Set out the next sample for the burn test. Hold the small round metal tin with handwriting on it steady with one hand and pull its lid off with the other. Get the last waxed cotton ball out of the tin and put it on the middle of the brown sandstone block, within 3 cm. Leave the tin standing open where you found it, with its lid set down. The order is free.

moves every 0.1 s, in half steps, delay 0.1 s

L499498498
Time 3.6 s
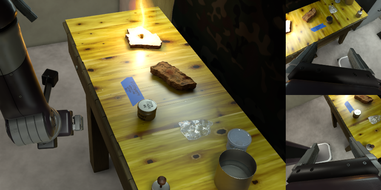C541 R456648399497573568600496509094e439539360 L421644486567573488471511405094e380533481

R507506512502504499500 L515502498
R519514531506508499500 L538510498499504503497
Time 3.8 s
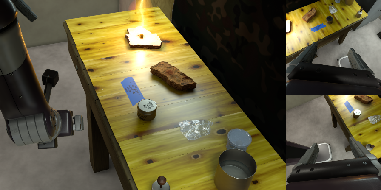C541 R456649401498573568600495507094e439540361 L422644486567573488471511405094e381534481

R532524549511512498500 L562518495500506504500
R542532566513516499500 L583522494500506507497
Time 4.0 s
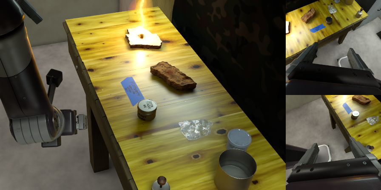C541 R459651406501570571600495503094e443543364 L428646486565575486468510406091e386535482

R550536575513520499500 L595524494500506507500
R552538578515522498500 L601524493500508507500
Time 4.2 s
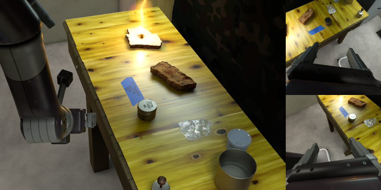C541 R463654412505568573600495498094e445546366 L436648485563576485466509406088e389536481

R551540581516522495500 L601526490500508507500
R551538581516522495500 L601526490501508506495
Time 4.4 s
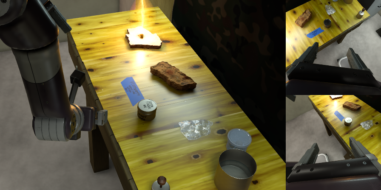C541 R469659421511564576599495490094e450552372 L447651485559578483463507407088e398538482

R550538579517522497500 L600524491501508506500
R551538581517522497500 L601524490499506505500
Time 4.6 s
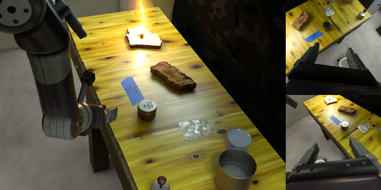C541 R475663430518559578598495482094e453559378 L458654484557580481460507409083e406541482

R553538580517522497500 L600526491499506505500
R552538578517522497500 L601526493500508507500
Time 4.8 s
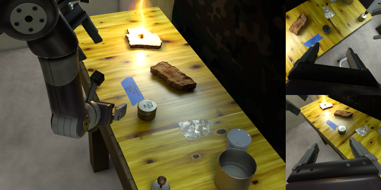C541 R483669441526553580596496472094e455571388 L472658482553582479457504410083e419547482

R549538578517522497500 L601524493501508506500
R549538578516524495500 L600524491501508506500
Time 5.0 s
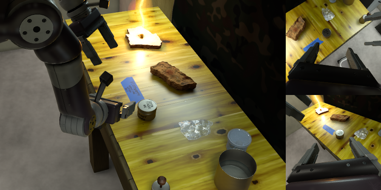C541 R487672447531550581594496466094e454575391 L480661482550583477455503411083e423549482

R547536574514522496500 L595524491500508507500
R544532565514518496500 L587522494499506505500
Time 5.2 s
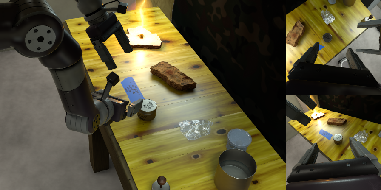C541 R492677456538545581591497459094e453583397 L491664481547585476452502412083e431553482

R537526553512516497500e463578516 L574518495500504504500e532528502
R527518540509514499500e458566504 L555512495502504503500e536534497
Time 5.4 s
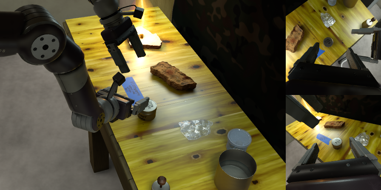C541 R497681463543541580588499453094e452591402 L500666481544586474450500414083e437558482

R512506523506510499500e478538506 L532504495
Re496516505 L514498496
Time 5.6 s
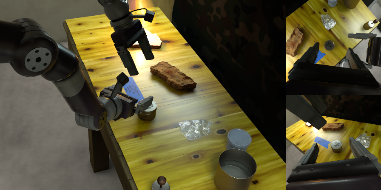C541 R500683467547538580586500449094e447599402 L506667480542587474448500414083e441561481

R499500498
L499498498
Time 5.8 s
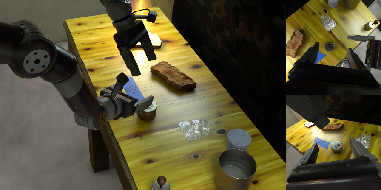C541 R500683468548537579586500448094e446600403 L507668480543587474448500414083e442562481

hold
hold
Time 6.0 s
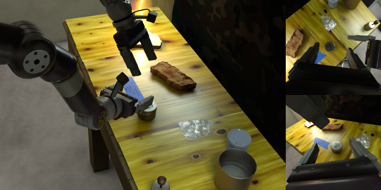C541 R500683468548538579585500448094e446600403 L507668480543587474448500414083e442562481

hold
R498496497 L498494497
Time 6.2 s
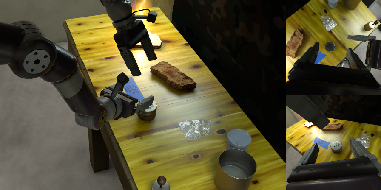C541 R500683468548538579585500448094e446600403 L507668480543587474448500414083e442562481

L497494495
R498496497
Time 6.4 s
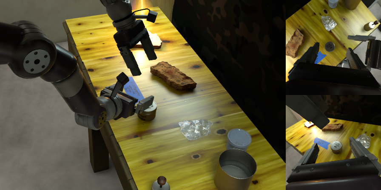C541 R500683468548538579585500448094e446600403 L507667480543587474449500414083e442562481

hold
hold
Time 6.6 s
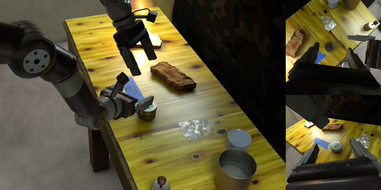C541 R500683468548538579585500448094e446600402 L507667480543587474448500414083e442562481

L497500499
R498508497e502512499 L497508499e501512502
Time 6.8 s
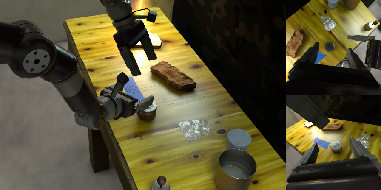C541 R500683468548538579585500448094e446600402 L507667480543587474448500414083e442562481

R496522498e502528499 L498522497e501528502
R497538499e500542500 L498536497e503542501
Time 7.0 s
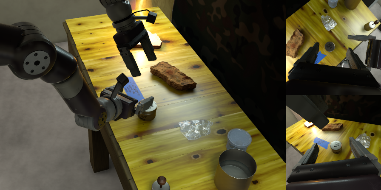C541 R500685468548538579585500448094e446601402 L506669480543587474448500414083e442563481

R499548498e502552499 L498546497e504550502
R499552498e502556499 L499554498e504554502
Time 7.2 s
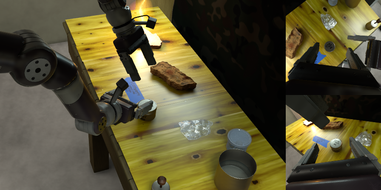C541 R500689468548538579585500448094e446605402 L507674480543587474448500414083e442567481

R499548498e502552499 L499548498e504552502
R498538497e502542499 L496538498e500544500
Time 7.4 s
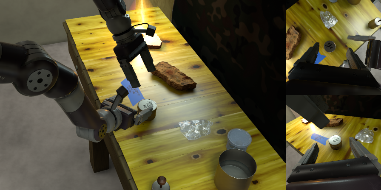C541 R500696468548538579586500448094e446611402 L507680480543587474448500414083e443573481

R498538497e502542499 L496538498e500544500
R498540497e502544499 L496540498e501546502
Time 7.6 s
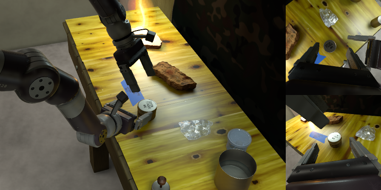C541 R500700468548538579585500448094e446616402 L507684480543587474448500414083e443578481

R499538498e502544499 L498540497e501544502
R499528498e500532500 L499530498e500536500
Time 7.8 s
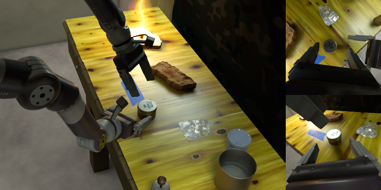C541 R500705467548538579585500448094e446621402 L506689480543587474448500414083e443582481

R497514499e500518500 L499514498e497522499
hold
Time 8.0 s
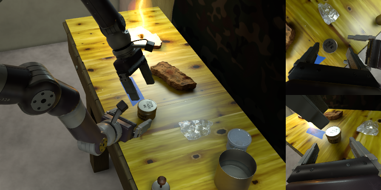C541 R500708468548538579585500448094e446624402 L507692480543587474448500414083e442586481

hold
hold
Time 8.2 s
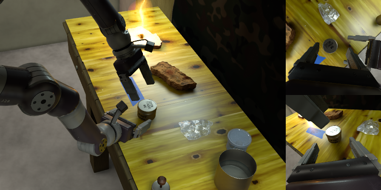C541 R500708468548538579585500448094e446625402 L507692480543587474449500414083e442587481

hold
R511508514500500500496 L508516498
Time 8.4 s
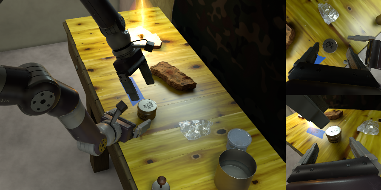C541 R500708468548538579585500448094e446625402 L507692480543587474449500414083e442587481

R523516530500500500490e497542507 L515532498e510522501
R529522541 L520542498
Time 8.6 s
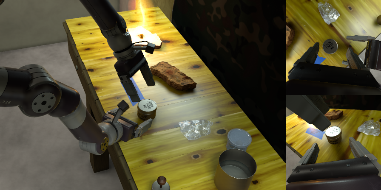C541 R502709470548538579586500448084e446626403 L508695480543587474448500414083e443588481

R529522543500500500497 L520544498
R525520537 L513540494
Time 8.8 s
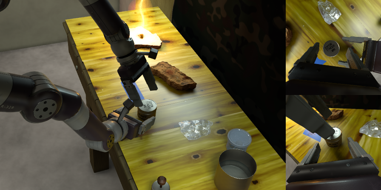C541 R506712475548538579586500448081e446632404 L510700480543587474448500414083e445593481

R517514525 L506528494
R507504512 L501514495
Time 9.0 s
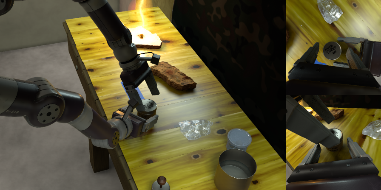C541 R508714479548538579586500448081e446637406 L512704480542587474448500414083e447597481

hold
R499498498
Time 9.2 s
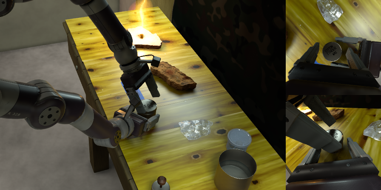C541 R509714480548538579586500448081e446639406 L512705479543587474448500414083e448599481

R499498498
hold
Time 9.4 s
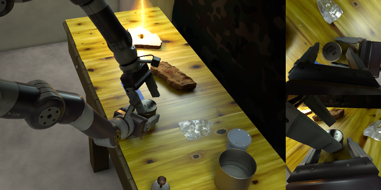C541 R509715480548538579586500448081e446640406 L512705479543587474448500414083e448599481

R501500502 L499502498
R500504504 L499508498
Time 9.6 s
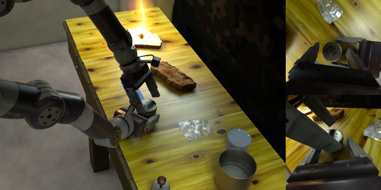C541 R509715481548538579586500448081e446640407 L512705479543587474448500414083e448600481

R501504506 L499508498
R500506504 L499506498
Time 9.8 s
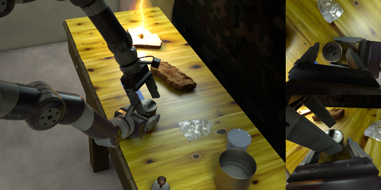C541 R510715481548538579586500448081e446641407 L512707479543587474448500414083e448600481

R500504504 L499504498
R499508503 L498504497
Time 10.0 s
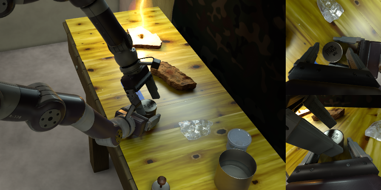C541 R510716482548538579586500448081e446642407 L512707479543587474448500414083e448601481

R498498497 L499496498
hold
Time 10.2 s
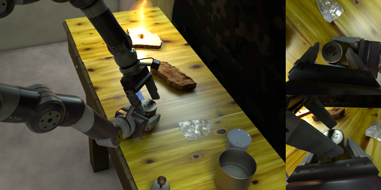C541 R510716482548537580586500448081e446643407 L512708479543587475448500414083e448602481

hold
L496498498
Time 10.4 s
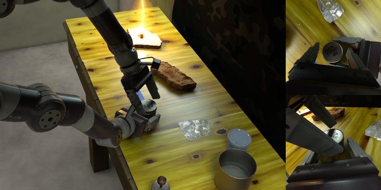C541 R510716482548538579586500448081e446642407 L512707480543587474449500414083e448601481

hold
hold
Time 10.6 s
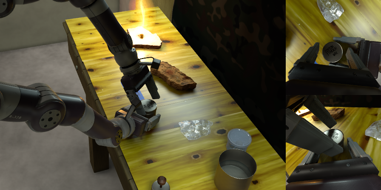C541 R510716482548538579586500448081e446642407 L512707480543587474448500414083e448601481

L497502499500502500500
R497498499500500500465 L496506498500502500470
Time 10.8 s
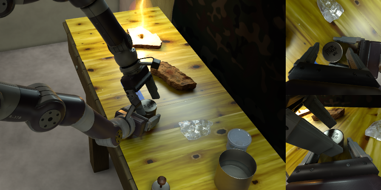C541 R510716482548538579586500448081e446642407 L512707480543587474448500414083e448601481

L496504498
hold
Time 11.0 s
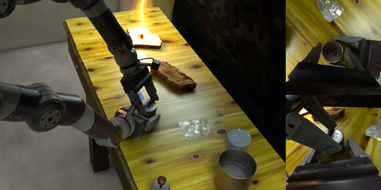C541 R510716482548538579586500448081e446642407 L512708480543587474448500415067e448602482

hold
hold
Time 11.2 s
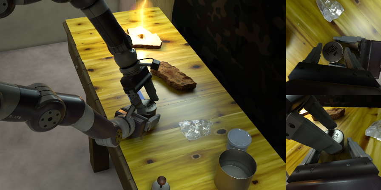C541 R510716482548538579586500448081e446642407 L512708480543587474448500415067e448602482

hold
hold
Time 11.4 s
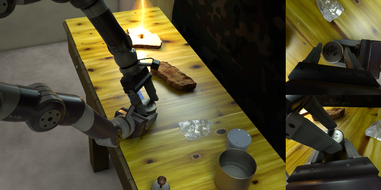C541 R510716482548538579586500448060e446642407 L512708480543587474448500415067e448602482

hold
hold
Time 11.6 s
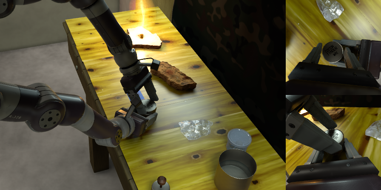C541 R510716482548538579586500448060e446642407 L512708480543587474448500415067e448602482

L499494498
L499488498
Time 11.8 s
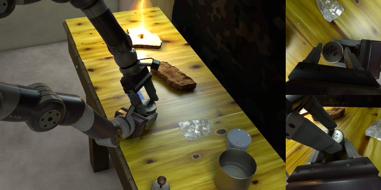C541 R510716482548538579586500448060e446642407 L512708480543587474448500415067e448602482

R498498497 L498478497
L496474498
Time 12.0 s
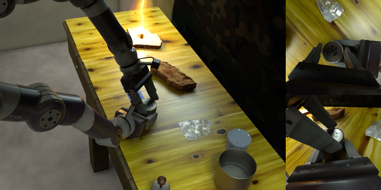C541 R510716482548538579586500448060e446642407 L512707480542587474448500415067e448601482

L495470503
L491472512
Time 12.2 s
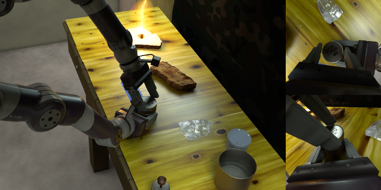C541 R510716482548538579586500448060e446642407 L512704480543587474448500415067e448599481

L484480531
R499498498500500500517 L474490553
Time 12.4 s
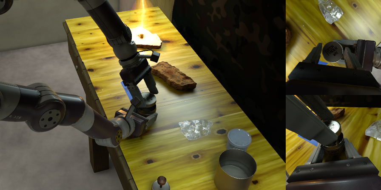C541 R510716482548538579586500448060e446642407 L511701482543587474448500415067e447597482

L465496573
R500496500 L458500584
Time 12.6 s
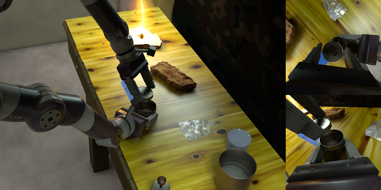C541 R510716482548538579586500448077e446642407 L508701489543587474448500415067e445596486

R502496508 L454506591500500500500
R507494515 L455510592
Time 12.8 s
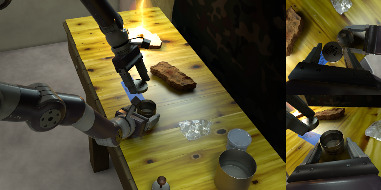C541 R510716482548538579586500448077e446642407 L503701499543586473448500415067e442596492

R510496517 L456520590
R509498515 L459532583
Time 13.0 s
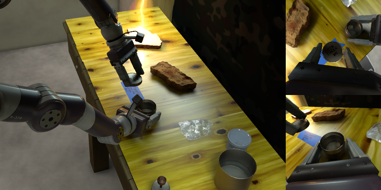C541 R511716484548538579586500448077e446643408 L499703509543586473448499415067e439598498

R504498507 L467542569
L474548553
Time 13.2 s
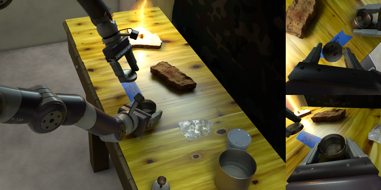C541 R512716486548538579586500448077e446645408 L495707518543586473447499415067e436602504

L483546529
L489538513
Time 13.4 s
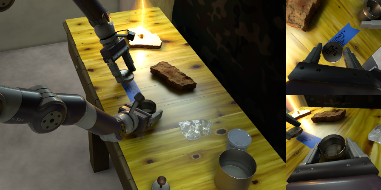C541 R512716486548538579586500448077e446645408 L492713523542586473447499415067e435608509

L497522502
L499510498
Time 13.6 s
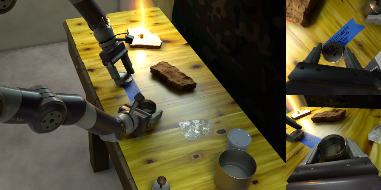C541 R512716486548538579586500448077e446645408 L492717524543586473448499415067e434612510

hold
hold
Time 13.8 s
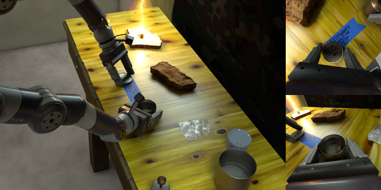C541 R512716486548538579586500448077e446645408 L492717524543586473448500415067e434613510

hold
R499498498500500500469 L498502497500500500514
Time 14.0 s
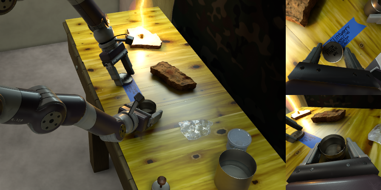C541 R512716486548538579586500448077e446645408 L492717524543586473448499415067e434614510

hold
hold
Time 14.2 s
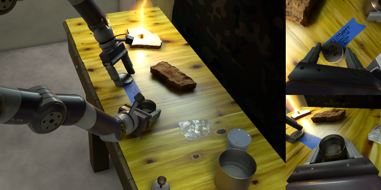C541 R512716486548538579586500448064e447645408 L492717525543586473448499415081e434614510

hold
hold
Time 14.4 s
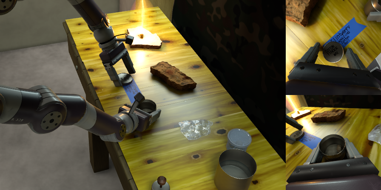C541 R512716486548538579586500448064e447645408 L492717525543586473448499415081e434614510

hold
R497480507493494485500 L492478498
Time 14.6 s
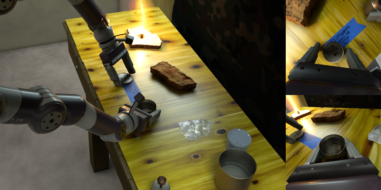C541 R512716486548538579586500448064e447645408 L492717525543586473448499415081e434614510

R495464515484486470500 L483454499500500500494
R493458523475480459500 L475434497
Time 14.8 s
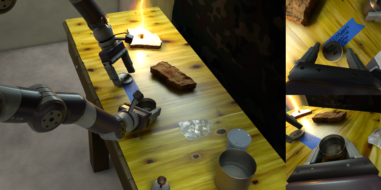C541 R512713487548537579587492451064e446645409 L491714525543586473448499415081e434612510

R492462533469476449500 L467432487499500498481
R494472544464472440500 L464440475498500497500
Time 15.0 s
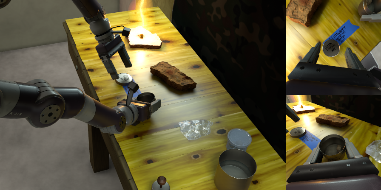C541 R512709490548537579588472461064e445642410 L488707525543586473448500415062e432605510

R499480552461470435500 L463450466497500495490
R497486553460470433500 L469462468
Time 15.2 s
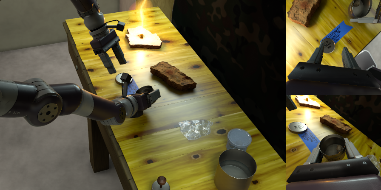C541 R512707496548538580582447476064e444643411 L484701522545585473448500414045e429598509

R496488551459468432500 L473472472498502497500
R492492537459468432500e493532519 L483484480
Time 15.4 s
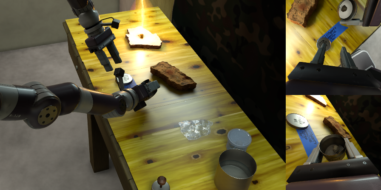C541 R512706502548538579567426495064e442647413 L481698519546584472448500414045e427593508

R488498523460468431500 L492494491
R485500514461468432500e492510507
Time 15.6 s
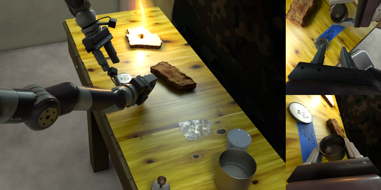C541 R511706506548538579545412515064e441650415 L480697517547584472448500415045e426590507

R482502509459468432500e492498507
R481502504459470432500e491498505
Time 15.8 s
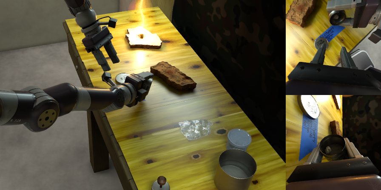C541 R509706508547538580512408537064e440652416 L480697517546584472448500415045e426590507

R479504504459470432500e492500507
R478506502459468432500e494498509
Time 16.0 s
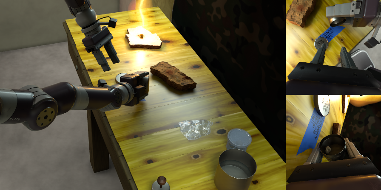C541 R508706509548537579491412547064e439652416 L480697517546584471448500415045e426590507

R478508499459468432500e494500506
R482502497463470438500e495492503 Le501502502
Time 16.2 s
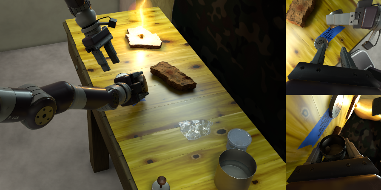C541 R506708509548538579463426557064e438652417 L480697517546584471448500415045e426590507

R482496494466474444500
R487492494472478454500e496490500 Le499502498
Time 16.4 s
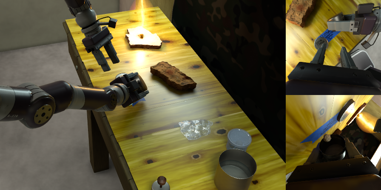C541 R504708509547538580442445560064e438651417 L480697517546584471448500415045e426590507

R490492495478484464500e502482508
R493494497488492479500e502486508
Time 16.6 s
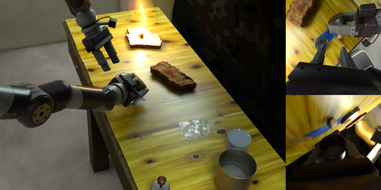C541 R503707509547538580430461560064e437650417 L480697517546584472448500415045e426590507

hold
R498498497
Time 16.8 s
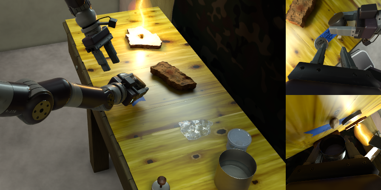C541 R503707509548538579426468560064e437648418 L480697517546584471448500415045e426590507

hold
R498496497503500501500
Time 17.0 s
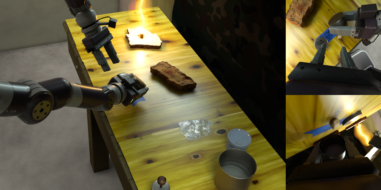C541 R503707509548538579427468560064e437648418 L480697517546584471448500415045e426590507

R502492496511506514500
R508490493520514532500
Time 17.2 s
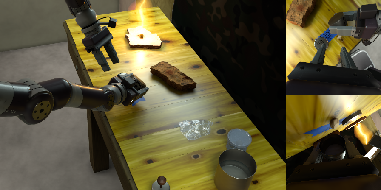C541 R503707508548537580427466560064e437648417 L480697517546584471448500415045e426590507

R514486492530522550500
R517482490537528562500
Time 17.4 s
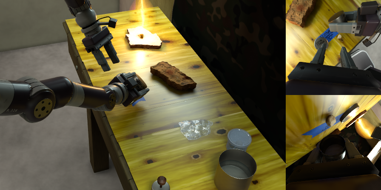C541 R504706508547537580438450560064e438647418 L480697517546584471448500415045e426590507

R521482485543532570500
R523486479546536575500
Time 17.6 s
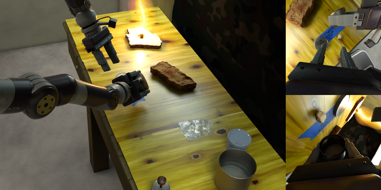C541 R506705507548537580460428557064e440644418 L480697517546584471448500415045e426590507

R523492472548536579500 L502500492
R525494468548536579500 L506504487
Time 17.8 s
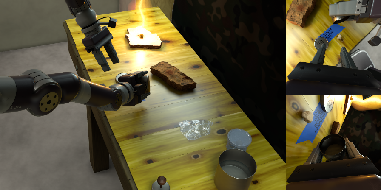C541 R510703504548537579499410543064e444640418 L480697517546584471448500415045e426590507

R524498467548536579500 L506506482
R520500464549538580500 L507508481
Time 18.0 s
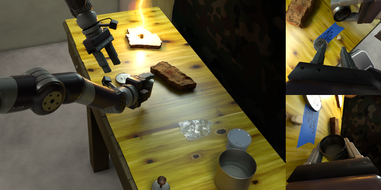C541 R512703502548538580524407529064e445639417 L481698516546584471448500415045e427591507

R508506463548536579500 L509508480
R498512462548536579500 L510510478500500500497
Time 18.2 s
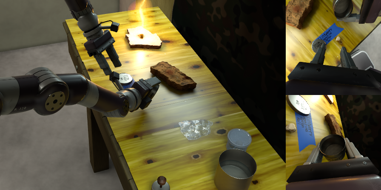C541 R514704498548538579553416508064e447638416 L482699514546584471448500415045e428591506

R491518459548538579500 L511510475
R490520460546536575500 L512510477
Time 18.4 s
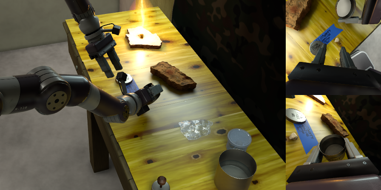C541 R514706494548538579575436485064e449636414 L483701512546584471448500415042e429592505

R491522466543532567500 L512510477
R492528472538526559500 L509508480
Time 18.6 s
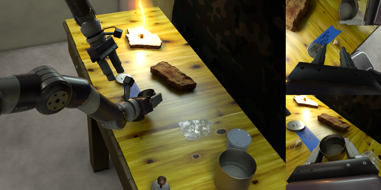C541 R513708490548538579586463465064e450635413 L485702509546584471448500415042e430593504

R495532480528520546500 L507508481
R499530487521516534500 L506506482
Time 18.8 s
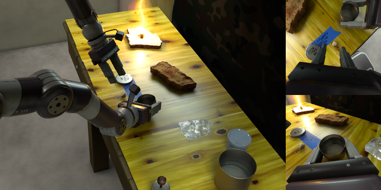C541 R512713487547537580587491452064e450638412 L486703507546584471448500415042e432594502

R500518493510510517500 L505504485501500502500
R498508497503504505517 L504502488
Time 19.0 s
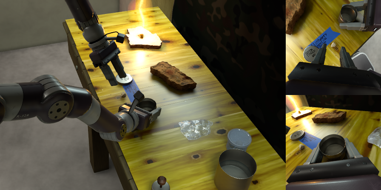C541 R512715486548538580586499449064e450640411 L487704506546584471448500415042e433595502

hold
hold
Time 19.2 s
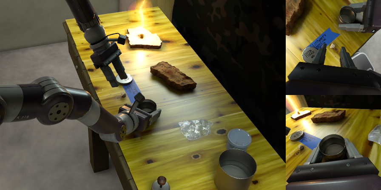C541 R513716486548537579586500448077e450641411 L487704505545585472448500415042e433595501

hold
hold
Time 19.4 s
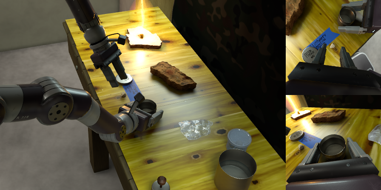C541 R512716486548537579586500448081e450641411 L487704505545585472448500415042e434595501

hold
R487492478498500501500 L506510494
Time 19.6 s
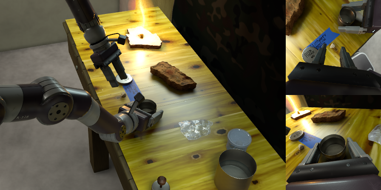C541 R512716486548537579586500448081e450641411 L487704505545585472448500415042e434595501

R474484457498500501506 L510520489
R466474444497500502500 L513528487
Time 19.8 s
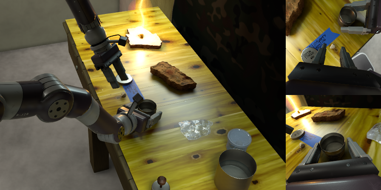C541 R511715483548538579585500448082e450639411 L488706504545585472448499415042e434596501

R461472435495500503500 L515534486
R462468437493498504500 L514532489
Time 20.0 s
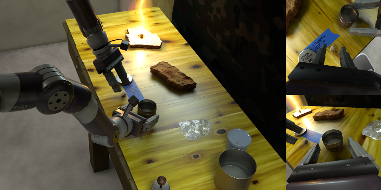C541 R506711475548541578585500448087e452627409 L490711503545585471447499415042e437601500

R465468442492498507500 L509528492
R471470452494500506500 L505522492
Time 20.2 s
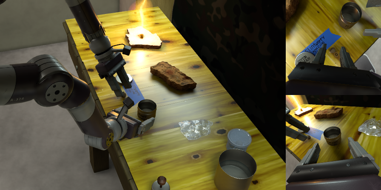C541 R503709470547543577586500448087e452623408 L491714502545585472448499415042e437603500

R478476464495500503500 L503516493
R486486481 L501508497
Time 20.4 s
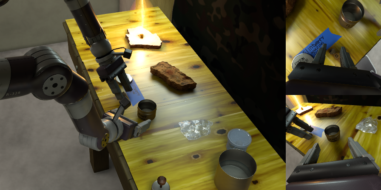C541 R500706465546546576585500448087e452617406 L492716502545585472447499415042e438606500

R493494492498498501500
hold
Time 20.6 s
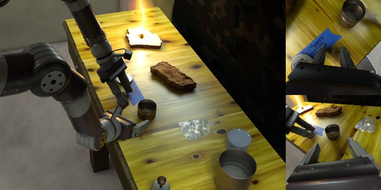C541 R499705464546547576586500448087e452614405 L492717502545584472448500415042e439607500

hold
L499500498500500500471
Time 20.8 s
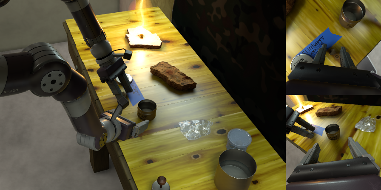C541 R499705464545547576586500449087e452614405 L492717502545584472448500415042e439607500

hold
hold
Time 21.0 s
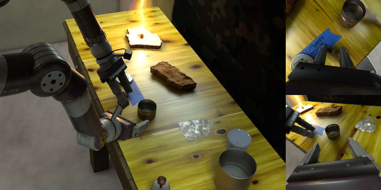C541 R499705464545547576586500449087e452614405 L492717502546584472448500415023e439607500

hold
L501496497
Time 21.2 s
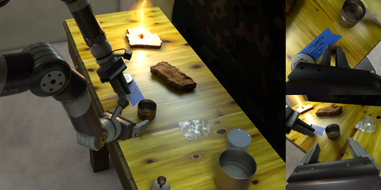C541 R499705464545547576586500449087e452614405 L492717502545584472448499415018e439607500

L507480503
L515462510
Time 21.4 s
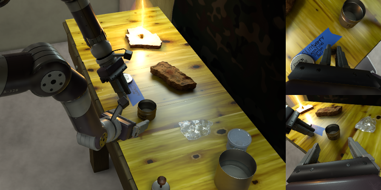C541 R499705464545547576586500449087e452614405 L493715502545584472448500415018e439606500

L523452514499496498500
L530450519499492498500
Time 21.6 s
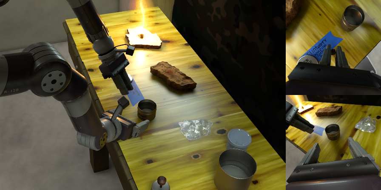C541 R499705464545547576586500449087e452614405 L495712503546584472448500415018e439604500

L539458526500486496500
L546468530500478493500
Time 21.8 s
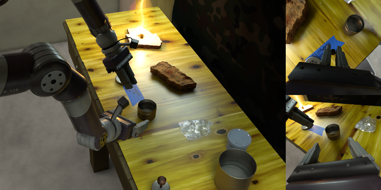C541 R499705464545547576586500449087e452614405 L499707506547584473451500413018e438602500

L549480534499472491500
L550486535497470490500
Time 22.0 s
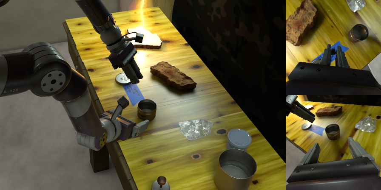C541 R499705464545547576586500449087e452614405 L504704510552583478460500409018e439601499

L550490535498468489500
L550490535499466491500
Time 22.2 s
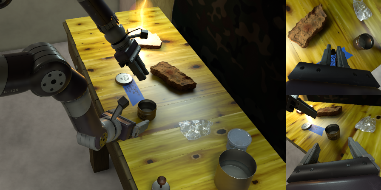C541 R499705464545547576586500449087e452614405 L511703515558580484473500404018e440604499

L550490535499466491500
L550490535499468491500
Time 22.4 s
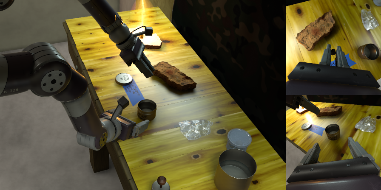C541 R499705464545547576586500449087e452614405 L516702518561579489483500402018e441605499

L550494535499470491500
L550500535499474491500
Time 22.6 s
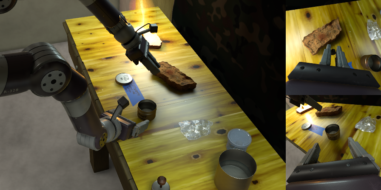C541 R499705464545547576586500449087e452614405 L521702522564577496494500400018e442607498

L546508533500482493500
L541516529501490497500
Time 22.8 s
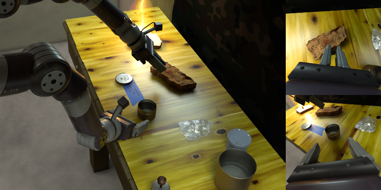C541 R499705464545547576586500449087e452614405 L528703527566575502504499400018e444614498

L534518521501494497500
L525518515
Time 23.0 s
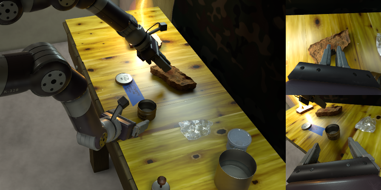C541 R499705464545547576586500449087e452614405 L531705529566575503505499400018e445617499

L512510509
hold
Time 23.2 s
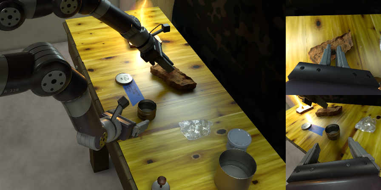C541 R499705464545547576586500449087e452614405 L534707530567574504506499400018e446623499

hold
hold
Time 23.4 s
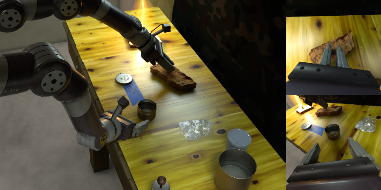C541 R499705464545547576586500449087e452614405 L534707531567574504506499400018e445625499

hold
hold
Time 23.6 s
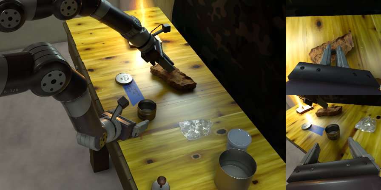C541 R499705464545547576586500449087e452614405 L534707531567574504506500400018e445625499

L495498496
hold
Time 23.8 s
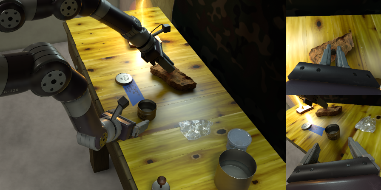C541 R499705464545547576586500449087e452614405 L534707531567574504506500400018e445625499

hold
hold
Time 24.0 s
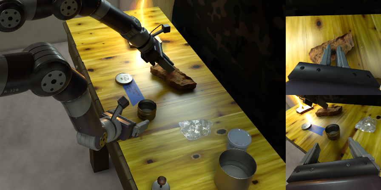C541 R499705464545547576586500449087e452614405 L534707531567574504506500400018e445625499

L495498496
L495502496
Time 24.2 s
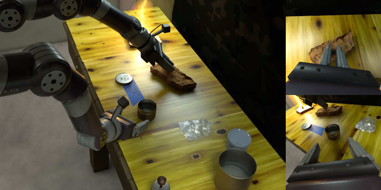C541 R499705464545547576586500449087e452614405 L534707531567574504506500400018e445625499

L498506497
L498508497
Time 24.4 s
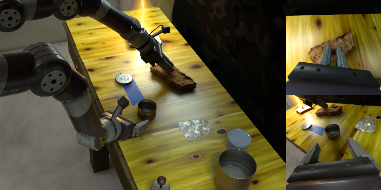C541 R499705464545547576586500449087e452614405 L534708531567574504506500400018e445626499

L496508498
L496506498500500500500
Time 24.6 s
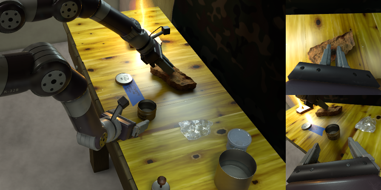C541 R499705464545547576586500449087e452614405 L534709531567574504506500400018e445627499

L496496498
hold
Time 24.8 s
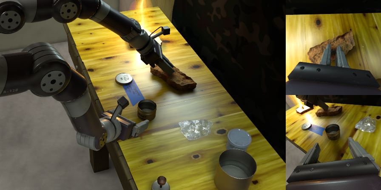C541 R499705464545547576586500449087e452614405 L534709531567574504506500400018e445627499

hold
hold
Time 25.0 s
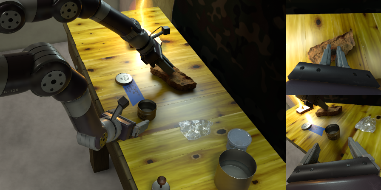C541 R499705464545547576586500449087e452614405 L534709531567574504506499400018e445627499

hold
hold
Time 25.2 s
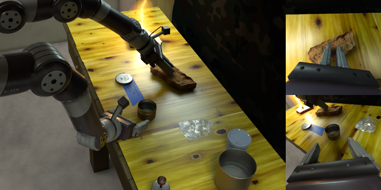C541 R499705464545547576586500449087e452614405 L534709531567574504506499400018e445627499

L498498497500500500515
hold
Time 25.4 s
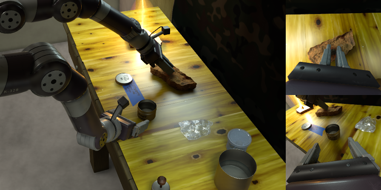C541 R499705464545547576586500449087e452614405 L534709531567574504506499400034e445627499

L495498496
L495496496
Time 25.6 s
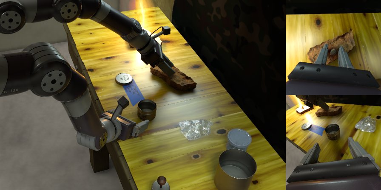C541 R499705464545547576586500449087e452614405 L534709531567574504506499400033e445627499

L495494496500500500503
L489478497
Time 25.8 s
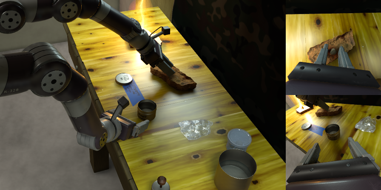C541 R499705464545547576586500449087e452614405 L534709530567574504506499400036e445627499

L479458496500500500510
L469440495
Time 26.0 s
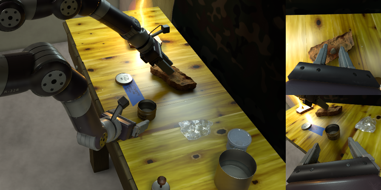C541 R499705464545547576586500449087e452614405 L533706531567574504506499400046e445625499

L459432494500500500509
L455434492
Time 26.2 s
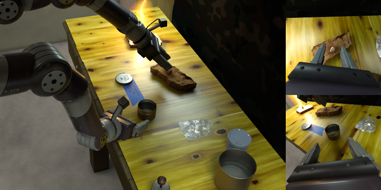C541 R499705464545547576586500449087e452614405 L530700530567574504506499400055e444616499

L456440494501500502505
L462450495
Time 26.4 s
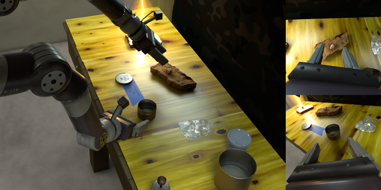C541 R499705464545547576586500449087e452614405 L525693530567574504507500400060e442607499

L471462494
L481478495
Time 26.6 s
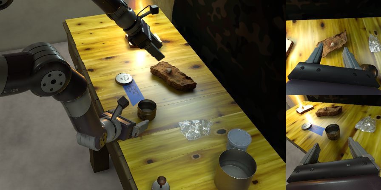C541 R499705464545547576586500449087e452614405 L521687530567574505507500400060e439598499

L491492496
hold
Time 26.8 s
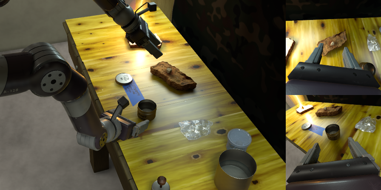C541 R499705464545547576586500449087e452614405 L520686530567574504507500400060e439597499

hold
hold
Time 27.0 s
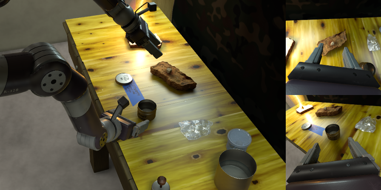C541 R499705464545547576586500449087e452614405 L520686530567575504507500400060e439597499

hold
hold
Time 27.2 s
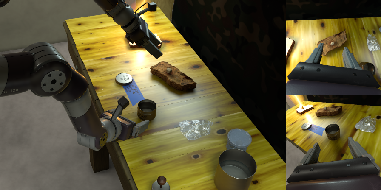C541 R499705464545547576586500449087e452614405 L520686530566575504507500400060e439597499

hold
hold
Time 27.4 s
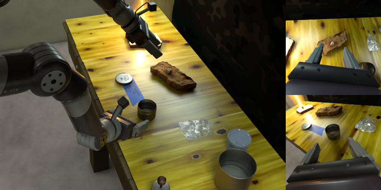C541 R499705464545547576586500449087e452614405 L520686530566575504507500400060e439597499

hold
hold
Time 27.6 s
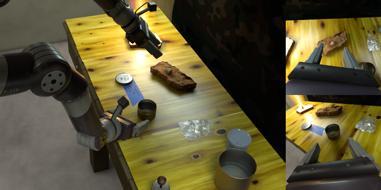C541 R499705464545547576586500449087e452614405 L520686530566575504507500400060e439597499

hold
hold
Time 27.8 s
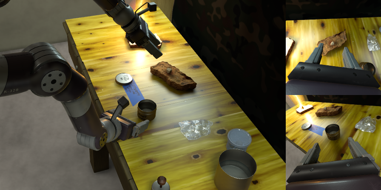C541 R499705464545547576586500449087e452614405 L520686530566575504507500400060e439597499

hold
hold
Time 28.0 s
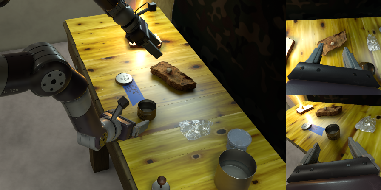C541 R499705464545547576586500449087e452614405 L520686530566575504507500400060e439597499

hold
hold
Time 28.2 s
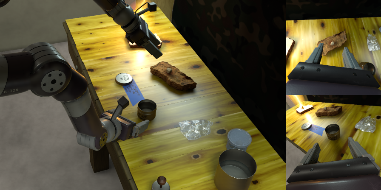C541 R499705464545547576586500449087e452614405 L520686530566575504507500400060e439597499

done
